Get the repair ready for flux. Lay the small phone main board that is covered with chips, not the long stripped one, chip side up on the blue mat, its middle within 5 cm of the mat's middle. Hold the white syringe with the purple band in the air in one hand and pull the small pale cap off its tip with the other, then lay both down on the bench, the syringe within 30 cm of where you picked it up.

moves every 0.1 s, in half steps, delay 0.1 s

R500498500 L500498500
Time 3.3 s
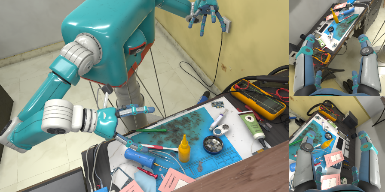C547 R478627342584552516517502401126t500427623i572500623m500572623r428500623e378640353 L549633467485559421403478502126t500573623i573500623m500427623r427500623e550659552

Ri502500499r498500499
Ri509500496r491500496
Ri512500494r488500494
Ri519500488r481500488
Ri515500490r485500490
Ri511500492r489500492
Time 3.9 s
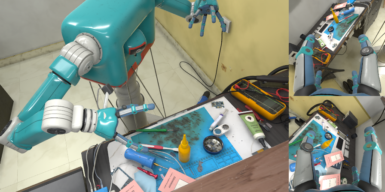C547 R478627342584552516517502401126t500427623i590500613m500572623r410500613e378640353 L549633467485559421403478502126t500573623i573500623m500427623r427500623e550659552

Ri506500495r494500495
hold
Rt500501500m500499500
R509502509t500509500m500491500
R526510519498498499500t500512500m500488500
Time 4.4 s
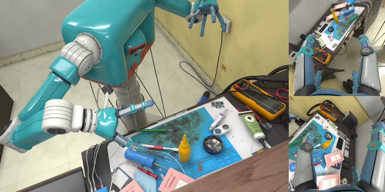C547 R479627342584552516517502401126t500430623i596500609m500570624r404500609e378640353 L549633467485559421403478502126t500573623i573500623m500427623r427500623e550659552

R549520531498496499500t500511500m500489500
R569530541499496497500t500508499m500490499
R578534549497496496500t500506500m500489500
R583536553497496496500t500505500m500489500
R586538555496496498500t500506500m500488500
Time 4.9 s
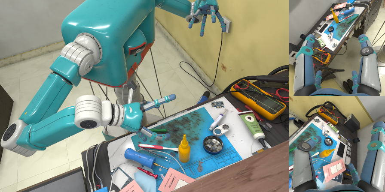C547 R500637356584550518521500402091t500445623i596500609m500550623r404500608e387637346 L549633467485559421403478502126t500573623i573500623m500427623r427500623e550659552

R583538556t500507500m500489497
R582538558497498501500t500508500m500489494e580484461
R582538558498500504500t500508500m500488490e595512467
R577538564499504511500t500508498m500488490e613536476
R569538574499508518500t500507496m500495495e633548490
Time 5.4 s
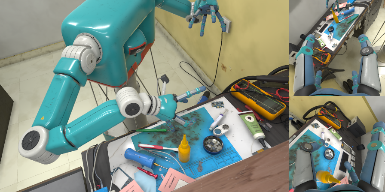C547 R522648373581556517521499402060t500458622i596500608m500531613r404500608e411637337 L549633467485559421403478502126t500573623i573500623m500427623r427500623e550658552

R563538581499512527500t500509493m500496497
R557536585499514531500t500511491
R548534585498514533500t500512495i499500501m500495497r501500501
R544534583497514535500t500512497i496500503m500483492r504500503
R541532576497514535500t500497500i501500500m500499500r499500500
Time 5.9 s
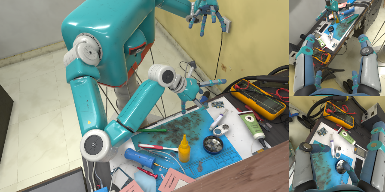C547 R537660396562578506508502400034t500474614i594500610m500521608r406500610e453645343 L549633467485559421403478502126t500573623i573500623m500427623r427500623e550659552

R540532569498512533500t500497497m500504502
R537532558498510533500t500498498
R534532548500508534500t500502498
R531532535500506534500
R529532522499504531500
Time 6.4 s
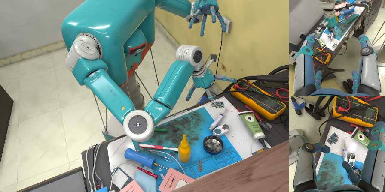C547 R545669408537593501499501400043t500472611i596500608m500528611r404500608e478644358 L549633467485559421403478502126t500573623i573500623m500427623r427500623e550659552

R527530512500502530500 L497496501
R524530506500502530500
R523530503500500530500e536480531
R524528502501500528500e536474531
R521522500501502523500
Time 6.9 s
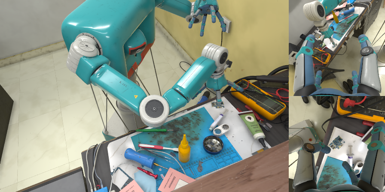C547 R552678410509600500498500400043t500472611i596500608m500528611r404500608e489639368 L549632467485559421403478502126t500573623i573500623m500427623r427500623e550658552

R513514500500502516500
R506508501500500509500
L497498501
hold
hold
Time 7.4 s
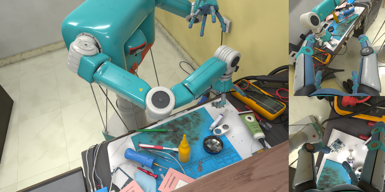C547 R554681410500600500498500400043t500472611i596500608m500528611r404500608e493638372 L549633467485559421403478502126t500573623i573500623m500427623r427500623e550659552

hold
hold
hold
R497496501
hold
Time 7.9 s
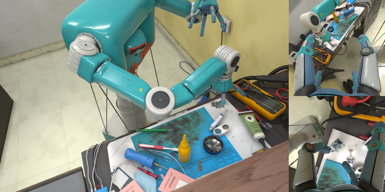C547 R553681410500600500498500400043t500472611i596500608m500528611r404500608e492638372 L549633467485559421403478502126t500573623i573500623m500427623r427500623e550659552

R497496501
hold
hold
R493520501
R487542500499498502500
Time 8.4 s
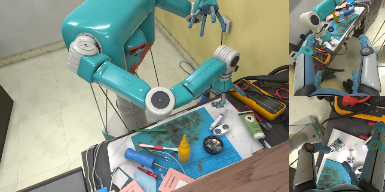C547 R553683410500600500498500400043t500472611i596500608m500528611r404500608e492639371 L549633468485559421403478502126t500573623i573500623m500427623r427500623e550659552

R489548499
R496538500
R497522501
R500506500
hold
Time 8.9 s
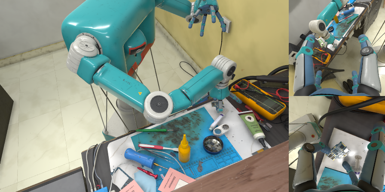C547 R552692410499600500498500400043t500472611i596500608m500528611r404500608e490643372 L549633467485559421403478502126t500573623i573500623m500427623r427500623e550659552

hold
hold
hold
R499500502
R500504500
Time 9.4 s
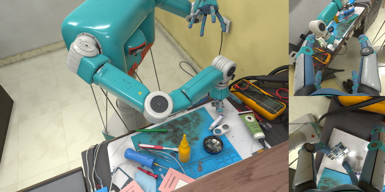C547 R552692410499600500498500400043t500472611i596500608m500528611r404500608e490643372 L549633467485559421403478502126t500573623i573500623m500427623r427500623e550659552

R498508499
R499498502
R497496501
hold
hold
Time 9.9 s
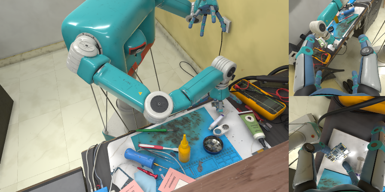C547 R552692410499600500498500400043t500472611i596500608m500528611r404500608e490643372 L549633467485559421403478502126t500573623i573500623m500427623r427500623e550659552

hold
R500498500
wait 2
R498502499
R498504499
hold
Rm500500501
hold
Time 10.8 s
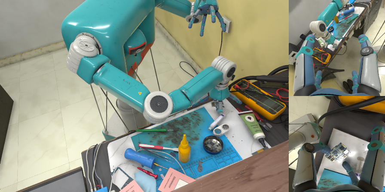C547 R552693410500600500499500400043t500472611i596500608m500528610r404500608e490643372 L549633468485559421403478502126t500573623i573500623m500427623r427500623e550659552

Rt500501501
Rt500506501m500496501
R497504501
R497506501t500505500m500495500
Rt500503500m500495500
R498506499
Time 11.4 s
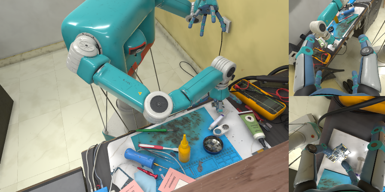C547 R552693410500600500498500400033t500478611i596500608m500524610r404500608e490643372 L549633468485559421403478502126t500573623i573500623m500427623r427500623e550659552

Rt500502501m500496501
Rt500499500i500500501m500498500r500500501
Rt500501499i496500504m500495498r504500504
Ri495500504r505500504
Rt500503499i493500506m500495498r507500506
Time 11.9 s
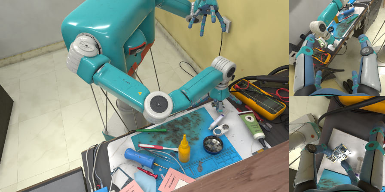C547 R552693410500600500498500400032t500477610i592500612m500523610r408500612e490643372 L549633468485559421403478502126t500573623i573500623m500427623r427500623e550659552

Ri495500504r505500504
Ri495500504r505500504
R500498500
hold
R497496501
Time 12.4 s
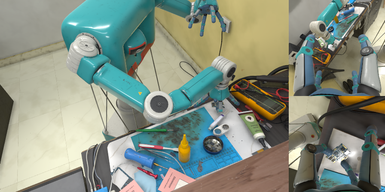C547 R552693410499600500498500400032t500478610i587500616m500523610r411500615e490643372 L549633467485559421403478502126t500573623i573500623m500427623r427500623e550659552

R497492501
R500484500
R500476500
R497472501
R497468501
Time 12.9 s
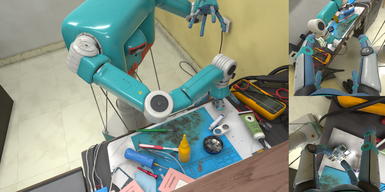C547 R552689410499600500498500400032t500477611i587500616m500523610r413500616e491641371 L549633467485559421403478502126t500573623i573500623m500427623r427500623e550659552

R499466502
R499474502
R499486502
hold
hold
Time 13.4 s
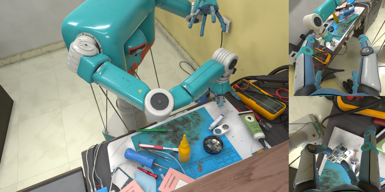C547 R552684410499600500498500400032t500477611i587500616m500523610r413500616e491639371 L549633467485559421403478502126t500573623i573500623m500427623r427500623e550659552

R496496498500502500500
R483488484500512500500
R468480467500526500500e473496461
R449474448500542500500e458476434
R434472433500556500500e443470420
R422478422500566500500e425484419
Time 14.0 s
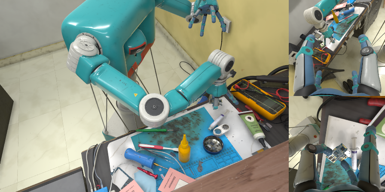C547 R543680401500600500474500404032t500477611i587500616m500523610r413500616e482635357 L549633468485559421403478502126t500573623i573500623m500427623r427500623e550659552

R419488418500568500500e413480421
R418496415500570500500e408480430
R419506418500568500500
R426516426500562500500
R437522435499554502500
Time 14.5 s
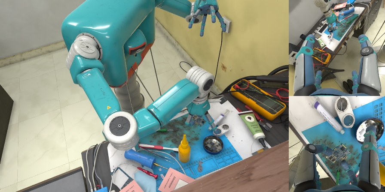C547 R522679378501600500420500439032t500477611i587500616m500523610r413500616e457632340 L549633467485559421403478502126t500573623i573500623m500427623r427500623e550659552

R457536457499538502500
R478546477500518500500
R491542491500506500500
R496532498
R499518502
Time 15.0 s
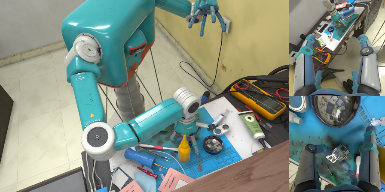C547 R514690369500600500408500460032t500477611i587500616m500523610r413500616e448636338 L549633467485559421403478502126t500573623i573500623m500427623r427500623e550659552

hold
hold
R500498500
hold
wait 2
R500498500
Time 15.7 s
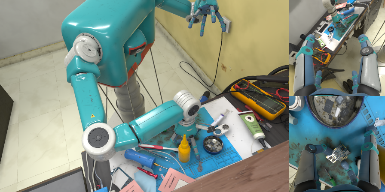C547 R514691369500600500408500460032t500477611i587500616m500523610r412500616e448636338 L549633468485559421403478502126t500573623i573500623m500427623r427500623e550659552

hold
hold
hold
Ri501500499m500495499r499500499
Rt500502499i500500499m500498499r501500500
R499500502500500500500t500499500m500500499r501500500
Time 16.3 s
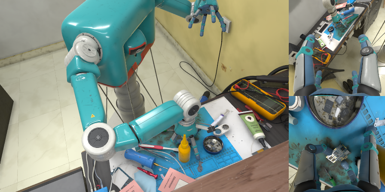C547 R514691369500600500408500460032t500477611i586500616m500523611r413500616e448636338 L549633468485559421403478502126t500573623i573500623m500427623r427500623e550659552

R499502502t500498500m500502499r499500500
Rt500497500m500503500
Rt500496500m500504500
Rr501500501
Ri502500499m500502500r499500500
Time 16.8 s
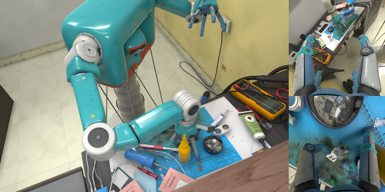C547 R514691369500600499408500461040t500473611i586500617m500526610r411500615e448636338 L549633468485559421403478502126t500573623i573500623m500427623r427500623e550659552

hold
Rr501500501
hold
R499500502r501500501
hold
R499494502
R499484502
R501470503r501500501
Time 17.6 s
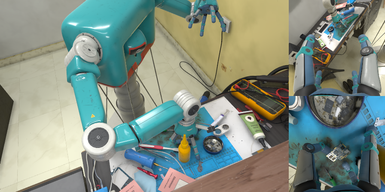C547 R514690370500600500408500460041t500473611i588500616m500527610r413500616e448635338 L549633467485559421403478502126t500573623i573500623m500427623r427500623e550659552

R505454503t500499500i503500498r497500498
R511452506i505500496m500501501r495500496
R517462511i507500494r493500494
R515478510i506500495r494500495
Ri506500495r494500495
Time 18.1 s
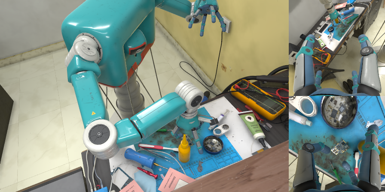C547 R517681371500600500408500460042t500472611i592500613m500527611r409500613e453631338 L549633467485559421403478502126t500573623i573500623m500427623r427500623e550659552

R500496500m500501500r494500495
Rr497500497
Rr498500498
Rt500498503i499500501m500502503r501500501
Rt500488510i493500506m500513510r506500505
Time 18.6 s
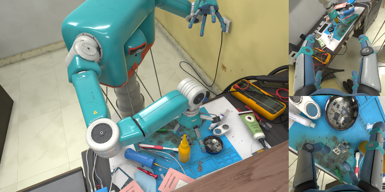C547 R517680371500600500408500460043t500472611i596500609m500528611r404500609e453631338 L549633467485559421403478502126t500573623i573500623m500427623r427500623e550659552

Rt500474513i485500510m500529513r515500510
Rt500466509i480500512m500538508r520500512
Rt500471503i483500509m500528503r517500509
Rt500480499m500518499
hold
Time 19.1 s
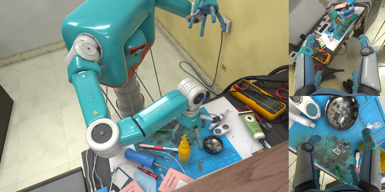C547 R517680371500600500408500460120t500434624i576500622m500567624r424500622e453631338 L549633467485559421403478502126t500573623i573500623m500427623r427500623e550659552

hold
Rt500500499i498500501m500500499r502500501 Lt500499500i499500500m500501500r501500500
R504494505497494501500t500510500i490500501m500491500r510500501 Lt500491500i491500500m500509500r509500500
R510492510495486502500t500512500i488500500m500488500r513500500 Lt500488500i488500500m500512500r512500500
R517490516495478502500t500511500i489500500m500489500r511500500 Lt500489500i489500500m500511500r511500500
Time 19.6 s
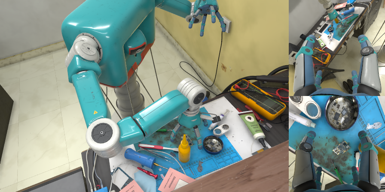C547 R518680372499600498410499457120t500433623i567500624m500567624r433500624e455631339 L549633467485559421403478502121t500567624i567500624m500433624r433500624e550659552

R518490517494474503500t500508499i491500499m500489499r510500499 Lt500492500i489500500m500511500r511500500
R525488520492468502500t500506500i490500500m500489500r511500500 Lt500494500i489500500m500511500r511500500
R530486525489462503500t500505500i489500500m500489500r511500500 Lt500495500i489500500m500511500r511500500
R529486527487460502500t500505500i489500500m500488500r512500500 Lt500495500i489500500m500511500r511500500
R529488527487460502500t500506500i489500500m500488500r512500500e544478519 Lt500494500i489500500m500511500r511500500
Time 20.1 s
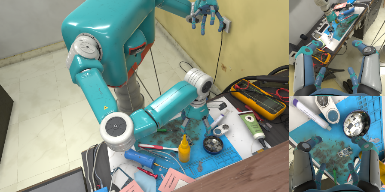C547 R525677377498599490427492433091t500446623i551500624m500550623r450500623e466629343 L549633467485559421403478502092t500555624i550500623m500450623r450500623e550659552

R531488526488460501500t500508500i489500500m500488500r512500500e542468518 Lt500492500i489500500m500511500r511500500
R531488526489460499500t500508500i488500500m500488500r512500500e539476521 Lt500491500i488500500m500512500r512500500
R531492528488460498500t500509500i488500500m500488500r512500500e534488521 Lt500491500i488500500m500512500r512500500
R530494525488460498500t500509500i488500500m500489500r511500500 Lt500491500i489500500m500511500r511500500
R530496525488462498500t500512500i494500500m500495500r506500500 Lt500488500i494500500m500506500r506500500
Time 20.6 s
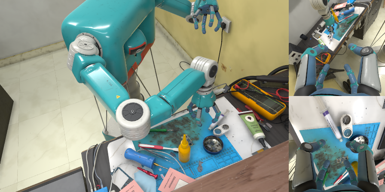C547 R534675384505598478458482411061t500457623i535500624m500532623r467500623e477624349 L549633467485559421403478502063t500543624i534500624m500466624r466500624e550659552

R530496525488462496500t500512500i494500500m500496500r505500500 Lt500487500i496500500m500504500r504500500
R528498524489462494500t500506500i498500499r502500499 Lt500496499i492500498m500508498r508500498
R526500523491464495500t500503499i491500498m500492498r508500498 Lt500486494i476500490m500524490r524500490
R521498520493470496500t500503500i498500500m500499500r501500500 Lt500494498i493500498m500507498r507500498
R517498516493476496500t500503499i497500499m500497499r502500499 Lt500486496i487500494m500513494r513500494
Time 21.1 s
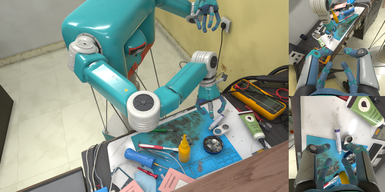C547 R542675391517595473490474404042t500469623i525500623m500525623r475500622e482622354 L549633467485559421403478502029t500526621i516500619m500484619r484500619e550659552

R512498511496482495500t500506499i494500498m500494498r506500498 Lt500504503i513500505m500487505r487500505
R508498506497488496500t500501500i501500500m500501500r499500500
R503498504498494499500t500503499i496500499m500497499r503500499
R501498503t500499501i505500502m500505502r495500502
Ri504500501m500504501
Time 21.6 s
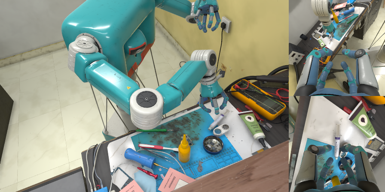C547 R545676393522593472502471404035t500474622i522500622m500522622r478500622e483622355 L549633467485559421403478502040t500527623i526500623m500474623r474500623e550659552

Rt500499501 Li501500500m500499500r499500500
hold
hold
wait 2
L497494501
hold
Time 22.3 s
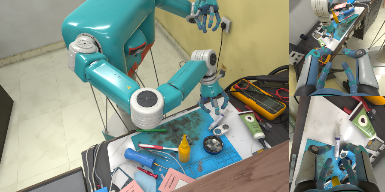C547 R545676393522593472501471404040t500473623i527500623m500526623r474500623e483622355 L549632467485559421403478502042t500528623i528500623m500472623r472500623e550659552

hold
hold
R503512495500504500500
R507530490500508500500 L497498501
R508538489498506499500
R509538487
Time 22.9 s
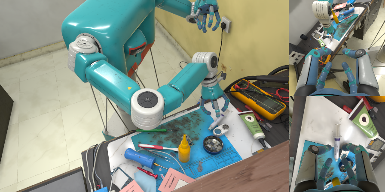C547 R546680391521593471498471404040t500473623i527500623m500526623r473500623e484625355 L549632467485559421403478502042t500528623i528500623m500472623r472500623e550658552

R508532489500502500500
R504522493
R501510498
R500502500
hold
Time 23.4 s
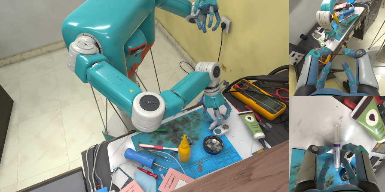C547 R548687389521593470497470405040t500473623i527500623m500526623r473500623e484628356 L548632467485559421403478502042t500528623i528500623m500472623r472500623e550658552

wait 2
Rt500505500i496500500m500495500r505500500
R498500499
Rt500505500i495500500r505500500
Rt500505500i495500500m500495500r505500500
R500498500t500505500i495500500m500495500r505500500
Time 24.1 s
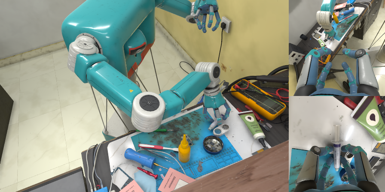C547 R548687389521593470497470405029t500479623i522500623m500521623r478500623e483628356 L549632467485559421403478502042t500528623i528500623m500472623r472500623e550658552

Rt500505500i495500500m500495500r505500500
Rt500501499i498500499m500498499r502500499
Rt500506497i491500496m500491496r509500496
Rt500511494i484500492m500484492r516500492
Rt500513493i481500490m500480490r519500490
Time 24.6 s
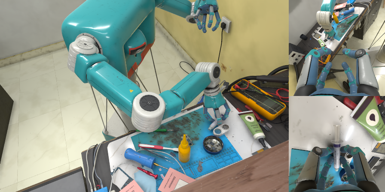C547 R548687389521593470497470405023t500482623i519500622m500518623r482500623e483628356 L549632467485559421403478502042t500528623i528500623m500472623r472500623e550658552

hold
R500498500m500482490
Rt500511495
hold
hold
hold
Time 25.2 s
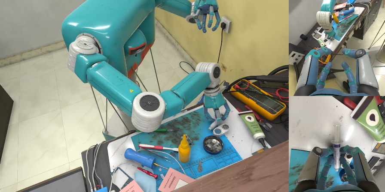C547 R548688389521593470497470405021t500483622i518500622m500518622r482500622e484628356 L549632467485559421403478502042t500528623i528500623m500472623r472500623e550658552

R497484501
R497468501
R500452500
R499448502
R499464502
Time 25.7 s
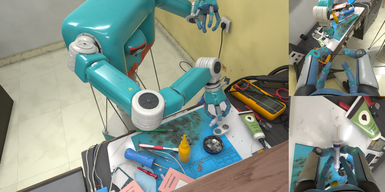C547 R548679389521593470497470405021t500483622i518500622m500518622r482500622e484623355 L549632467485559421403478502042t500528623i528500623m500472623r472500623e550658552

hold
hold
hold
R502472496507516499500 L500498491499498502500t500496500i495500500m500505500r505500500
R505446491515536501500 L502500479498494504500t500495500
R506438485521552502500 L505504466496492507500t500495500i495500500m500505500r505500500
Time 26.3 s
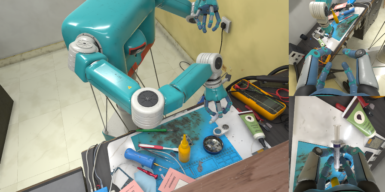C547 R549674388518594472488474404021t500483622i518500622m500518622r482500622e484620355 L549632466485559420403477501038t500526623i526500623m500474623r474500623e550659550

R509442484526562503500 L507506458495490509500t500495498i493500497m500507497r507500497
R509454482528564503500 L509506450497488510500t500487494i481500491m500519491r519500491
R509466484528566503500 L509506441496486512500t500500501i500500501m500500501r500500501
R507476483528568503500 L510510435495486513500t500503502i505500503m500495503r495500503
R507486483528568503500 L508510434493484512500i509500504m500491504r491500504e488516450
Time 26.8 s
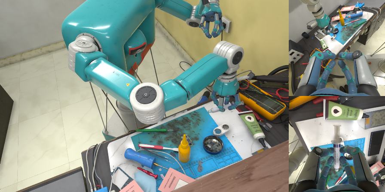C547 R551662384503600491435495424021t500483622i518500622m500518622r482500622e485618356 L552635452488554417406467491019t500518621i515500621m500485621r485500621e550661540

R507490483528568503500 L505510432493482512500
R507490483528566503500 L500510432495484513500
R505492482528566503500 L497512435494482515500
R504492484529568502500 L495512434493480517500
R504492484528568503500e482522488 L493512433491480516500e473518449
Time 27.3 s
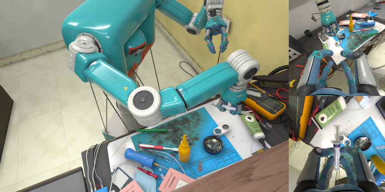C547 R553660379503598520401506486021t500483622i518500622m500518622r482500622e482621353 L553639431496548412415452477029t500521623i521500623m500479623r479500623e546665527

R507492483528568503500 L493510433492482514500e470516445
R506492485528568503500 L497512433494482515500
R504492484528566503500 L501512435494482515500
R502492488526562503500 L502512437494486511500
R504494488521554502500 L503514443495488509500
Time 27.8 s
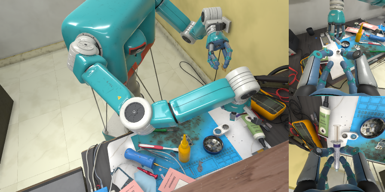C547 R555658375518591538413497549021t500483622i518500622m500518622r482500622e475627349 L553643412505543410427440468029t500521623i522500623m500478623r478500623e539667513

R502494492517540502500 L502516449496490507500
R500494496511526501500 L501516455497494505500
R499496497504514500500 L501514460498496504500
L502512467498496504500
L500508475499496502500
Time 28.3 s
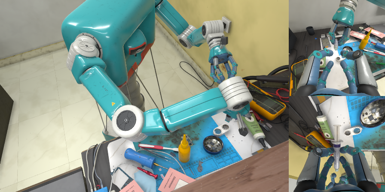C547 R556658374526587541426491567021t500483622i518500622m500518622r482500622e472628347 L554648400508541409432435465029t500521623i522500623m500478623r478500623e535667505

L500504484e487502486
L499502493e491504491
L498500499e496502498
R499496502 L500498500499498502500
hold
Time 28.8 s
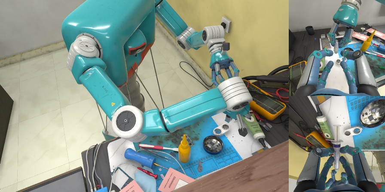C547 R556658374526587541426491566021t500483622i518500622m500518622r482500622e472628347 L555649397509541409434434464029t500521623i522500623m500478623r478500623e533667503

L497496501500500500500
hold
hold
hold
L501504489
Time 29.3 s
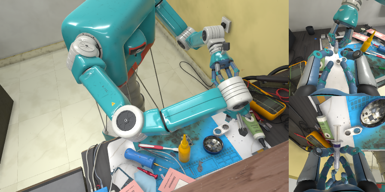C547 R556658374526587541426491566021t500483622i518500622m500518622r482500622e472628347 L555649397509541409434434464029t500521623i522500623m500478623r478500623e533667503

L504510475
L502508471
L502508476
L501506480
L500504484
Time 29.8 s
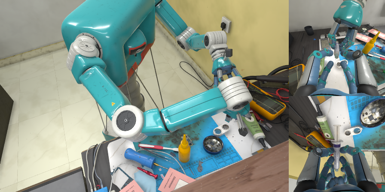C547 R556658374526587541426491566021t500483622i518500622m500518622r482500622e472628347 L556653390509541409434434464029t500521623i522500623m500478623r478500623e533665499

L498500490
hold
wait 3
L500500500t500495500i495500500m500505500r505500500
L500502500
L500502500t500495500i495500500m500505500r505500500
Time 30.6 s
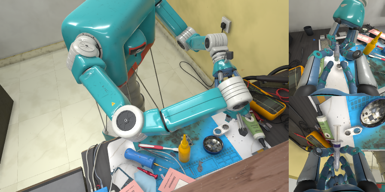C547 R556658374526587541426491566021t500483622i518500622m500518622r482500622e472628347 L556653389509541409434434464025t500519623i520500623m500480623r480500623e533664499

Lt500495500i495500500m500505500r505500500
Lt500495500i495500500m500505500r505500500
Lt500495500i495500500m500505500r505500500
Lt500495500i494500500m500506500r506500500
Lt500498500i494500500m500506500r506500500
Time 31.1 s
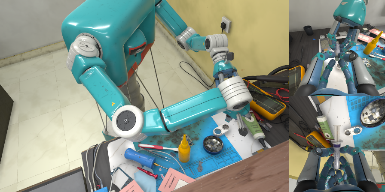C547 R556658374526587541426491566021t500483622i518500622m500518622r482500622e472628347 L556654389509541409434434464011t500512623i513500623m500487623r487500623e533664499

Lt500501500i494500500m500506500r506500500
Lt500496498i495500497m500505497r505500497
L497496501t500490495i488500492m500512492r512500492
L497496501t500485492i481500487m500518488r519500487
Lt500485491i479500486m500519487r520500487
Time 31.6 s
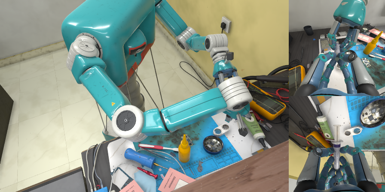C547 R556658374526587541426491566021t500483622i518500622m500518622r482500622e472628347 L556654389509541409434434464007t500511623i511500624m500490623r490500623e533664499

Lt500486492
hold
hold
L497494505
L497494510
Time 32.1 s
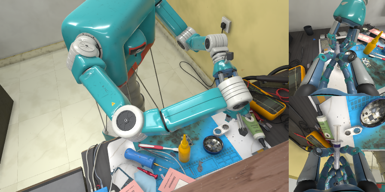C547 R556658374526587541426491566021t500483622i518500622m500518622r482500622e472628347 L556653390509541409434434464006t500510623i511500624m500490623r490500623e533664499

L497492514
L497488519
R498500495500502500500 L497484526
L497486530i481501488m500518489
L497486530
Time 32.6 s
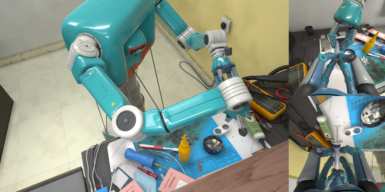C547 R556658374526587541426491567021t500483622i518500622m500518622r482500622e472629347 L556651395509541409434435464005t500510623i509500623m500491623r491500623e534666502

L497486528
L496490516
hold
hold
R482506508493502510500
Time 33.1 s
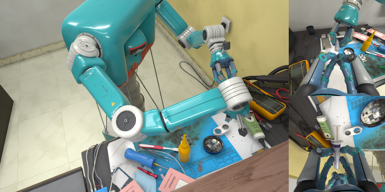C547 R556658374526588541426491567021t500483622i518500622m500518622r482500622e472629347 L555650398509541409434434464005t500510623i509500623m500491623r491500623e534667505

R464518517484506521500
R447530526479508532500
R433540532472510539500
R426546535469512545500
R429548535469512545500 L499496502
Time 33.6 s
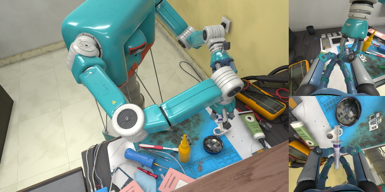C547 R541668381500598519436485575021t500483622i518500622m500518622r483500622e473627347 L555649398509541409434434464005t500510623i509500623m500491623r491500623e534667505

R441552530474510536500e518498512
R454554523480508528500e516490509
R471550512489504517500e511494506
R488544505496500507500e503510506
R496538503e502516505
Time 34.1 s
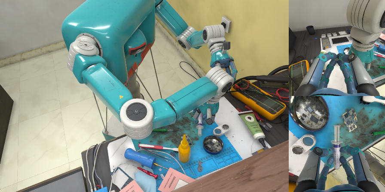C547 R530683385479598504444485581021t500483622i518500622m500518622r482500622e476627350 L555649398509541409434434464005t500510623i509500623m500491623r491500623e534667505

R499530502500500500500
R499518502
Li481501488r519501488
Li481501488r519501488
Li481501488r519501488
Rt500508496i487500494m500486493r514500493 Li481501488r519501488
Rt500503499i496500498m500495498r505500498 Li481501488r519501488
R497496501t500499500i501500500m500501500r499500500 Li481501488r519501488
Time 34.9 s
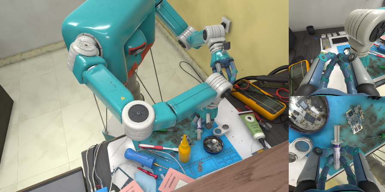C547 R530687385479598504444485581022t500483622i518500622m500518622r482500622e476629350 L555649398509541409434434464005t500510623i509500623m500491623r491500623e534667505

R498494499t500498500i502500500m500502500r498500500 Li481502488r519502488
R498492499t500497500i503500500m500503500r496500500 L497498501i481502488r519502488
R499480502t500496500i504500500m500504500r496500500 L497506501506496501500i481502488r519502488
R499466502t500492500i507500500m500507500r492500500 L497514501514494503500i481502488r519502488
R494446499498500495500 L496524498522490505500t500486492i481502488r519502488
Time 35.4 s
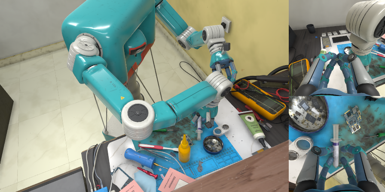C547 R529683385478598504444485581033t500477623i524500622m500523623r477500622e476628349 L555651398510546412435436459005t500510623i509500623m500491623r491500623e535666504

R488430498497500489500 L496532498530486507500i481502488r519502488
R472422492494500474500i502500501r498500501 L496534500532484508500i481502488r519502488
R458422489488500459500 L496536500532484508500i481502489r519502488e516468479
R452430488488502455500 L494538499534484509500i481502489r519502488e529454484
R458442489488502459500 L496538498536484510500i481502488r519502488e531446480
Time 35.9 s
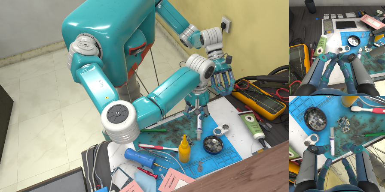C547 R522664382507600496443507582041t500472623i528500623m500527623r472500623e462617339 L555663398517571431448447433005t500509623i510500623m500491623r491500623e538658498

R468456492492500468500 L498540499536484510500i481502488r519502488e521448473
R478470495495498479500 L498542499534486509500i481502488r519502488e504460468
R488484498497500489500 L497546496530486507500i481502488r519502488e499464468
R496494500 L497552496527488505500i481502488r519502488e495470470
L500550496516492504500i481502488r519502488
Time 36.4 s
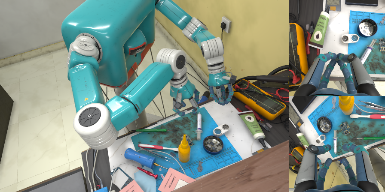C547 R518657381525596491446521581042t500472623i528500623m500527623r472500623e452613335 L555678398519590460463469412005t500509623i509500623m500491623r491500623e540647490

L500546496508496502500i481502488r519502488
L499542497i481502488r519502488
L499530497i481502488r519502488
L501516498i481502488r519502488
Li481502488r519502488
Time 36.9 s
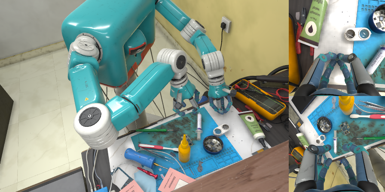C547 R518657381525597491446521581042t500472623i528500623m500527623r472500623e452613335 L555687397519591462464471411005t500509623i509500623m500491623r491500623e537649488

L497498501i481502488r519502488
Li481502488r519502488
Li481502488r519502488
L499502502i481502488r519502488
L499506502i481502488r519502488
L500508500i481502488r519502488
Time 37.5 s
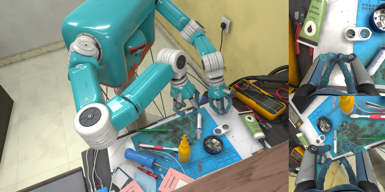C547 R518657381525597491446521581042t500472623i528500623m500527623r472500623e452613335 L555688397519591462464470411005t500509623i509500623m500491623r491500623e537649489

L500508500i481502488r519502488
L497508501i481502488r519502488
L499496502i481502487r519502488
L499496502i481502488m500517490r518502489
Li481503488r518503489
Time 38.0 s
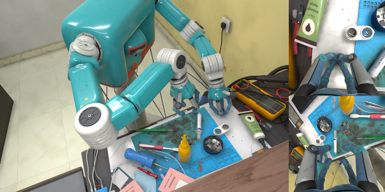C547 R518657381525597491446521581042t500472623i528500623m500527623r472500623e452613335 L555689397519591462464470411005t500509623i509500623m500491623r491500623e537649489

Li481503488r519503488
Li481503488m500518489r519503488
Li481503488r519503488
Lt500487492i482502489m500517490r518502489
Lt500493496i491501495m500509495r509501495
L497496501t500501500i500500501m500499500r500500501
Lt500502500i501500500m500498500r498500500
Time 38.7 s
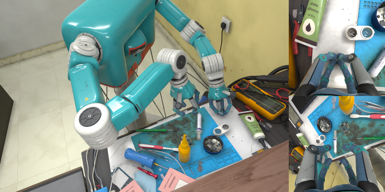C547 R518657381525597491446521581042t500472623i528500623m500527623r472500623e452613335 L555689397519591462464470411007t500510623i510500624m500490623r490500623e537649489

Lt500503500i502500500m500497500r497500500
Lt500503500i503500499m500497500r496500500
Lt500508500i509500499m500491500r491500500
Lt500509500i511500500m500487500r486500500
Li509500500m500486500r485500500
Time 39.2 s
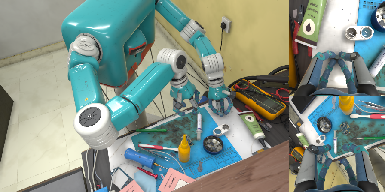C547 R518657381525597491446521581042t500472623i528500623m500527623r472500623e452613335 L555689397519591462464470411024t500520623i520500623m500482622r482500622e537649489

Li505500500m500487500r487500500
Lt500502500m500490501r489500501
Lm500492502
L499500502r493500502
L499500502m500494503r494500503
Lm500495503r495500503
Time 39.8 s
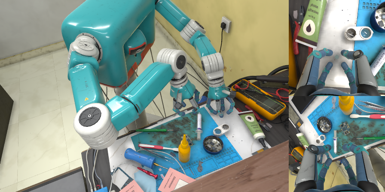C547 R518657381525597491446521581042t500472623i528500623m500527623r472500623e452613335 L555688397519591462464470412034t500523623i523500623m500475622r475500621e537649489

L498492504r496500503
L496478507r497500503
L493460512m500498502
L491442516m500504500r504500500
L489422521m500506499r506500499
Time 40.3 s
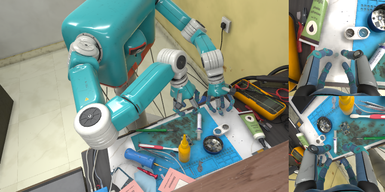C547 R518657381525597491446521581042t500472623i528500623m500527623r472500623e452613335 L554682399519591462464470411038t500523623i523500623m500471625r471500625e540647490

L487404525500502500500r505500498
L487398525e518470501
L488402523500502500500e522456501
L488418518501502498500e526450503
L492442514501502498500
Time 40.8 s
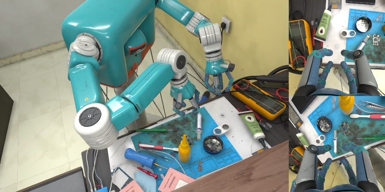C547 R518657381525597491446521581042t500472623i528500623m500527623r472500623e452613335 L551655406519590462463470412033t500523623i523500623m500477624r477500623e547637491

L495466509
hold
hold
hold
hold
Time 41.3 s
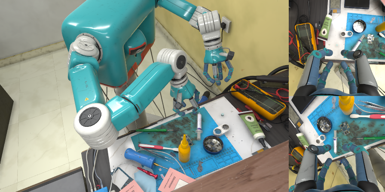C547 R518657381525597491446521581042t500472623i528500623m500527623r472500623e452613335 L550651407519590462462471412033t500523623i523500623m500477624r477500623e547635491

hold
hold
hold
hold
hold
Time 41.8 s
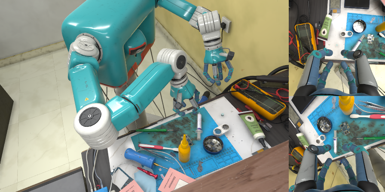C547 R518657381525597491446521581042t500472623i528500623m500527623r472500623e452613335 L550651407519590462462471412033t500523623i523500623m500477624r477500623e547635491

hold
hold
hold
hold
hold
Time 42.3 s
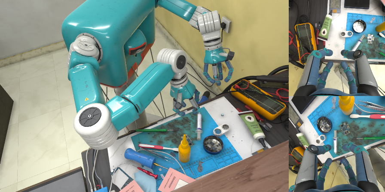C547 R518657381525597491446521581042t500472623i528500623m500527623r472500623e452613335 L550651407519590462462471412033t500523623i523500623m500477624r477500623e547635491

done
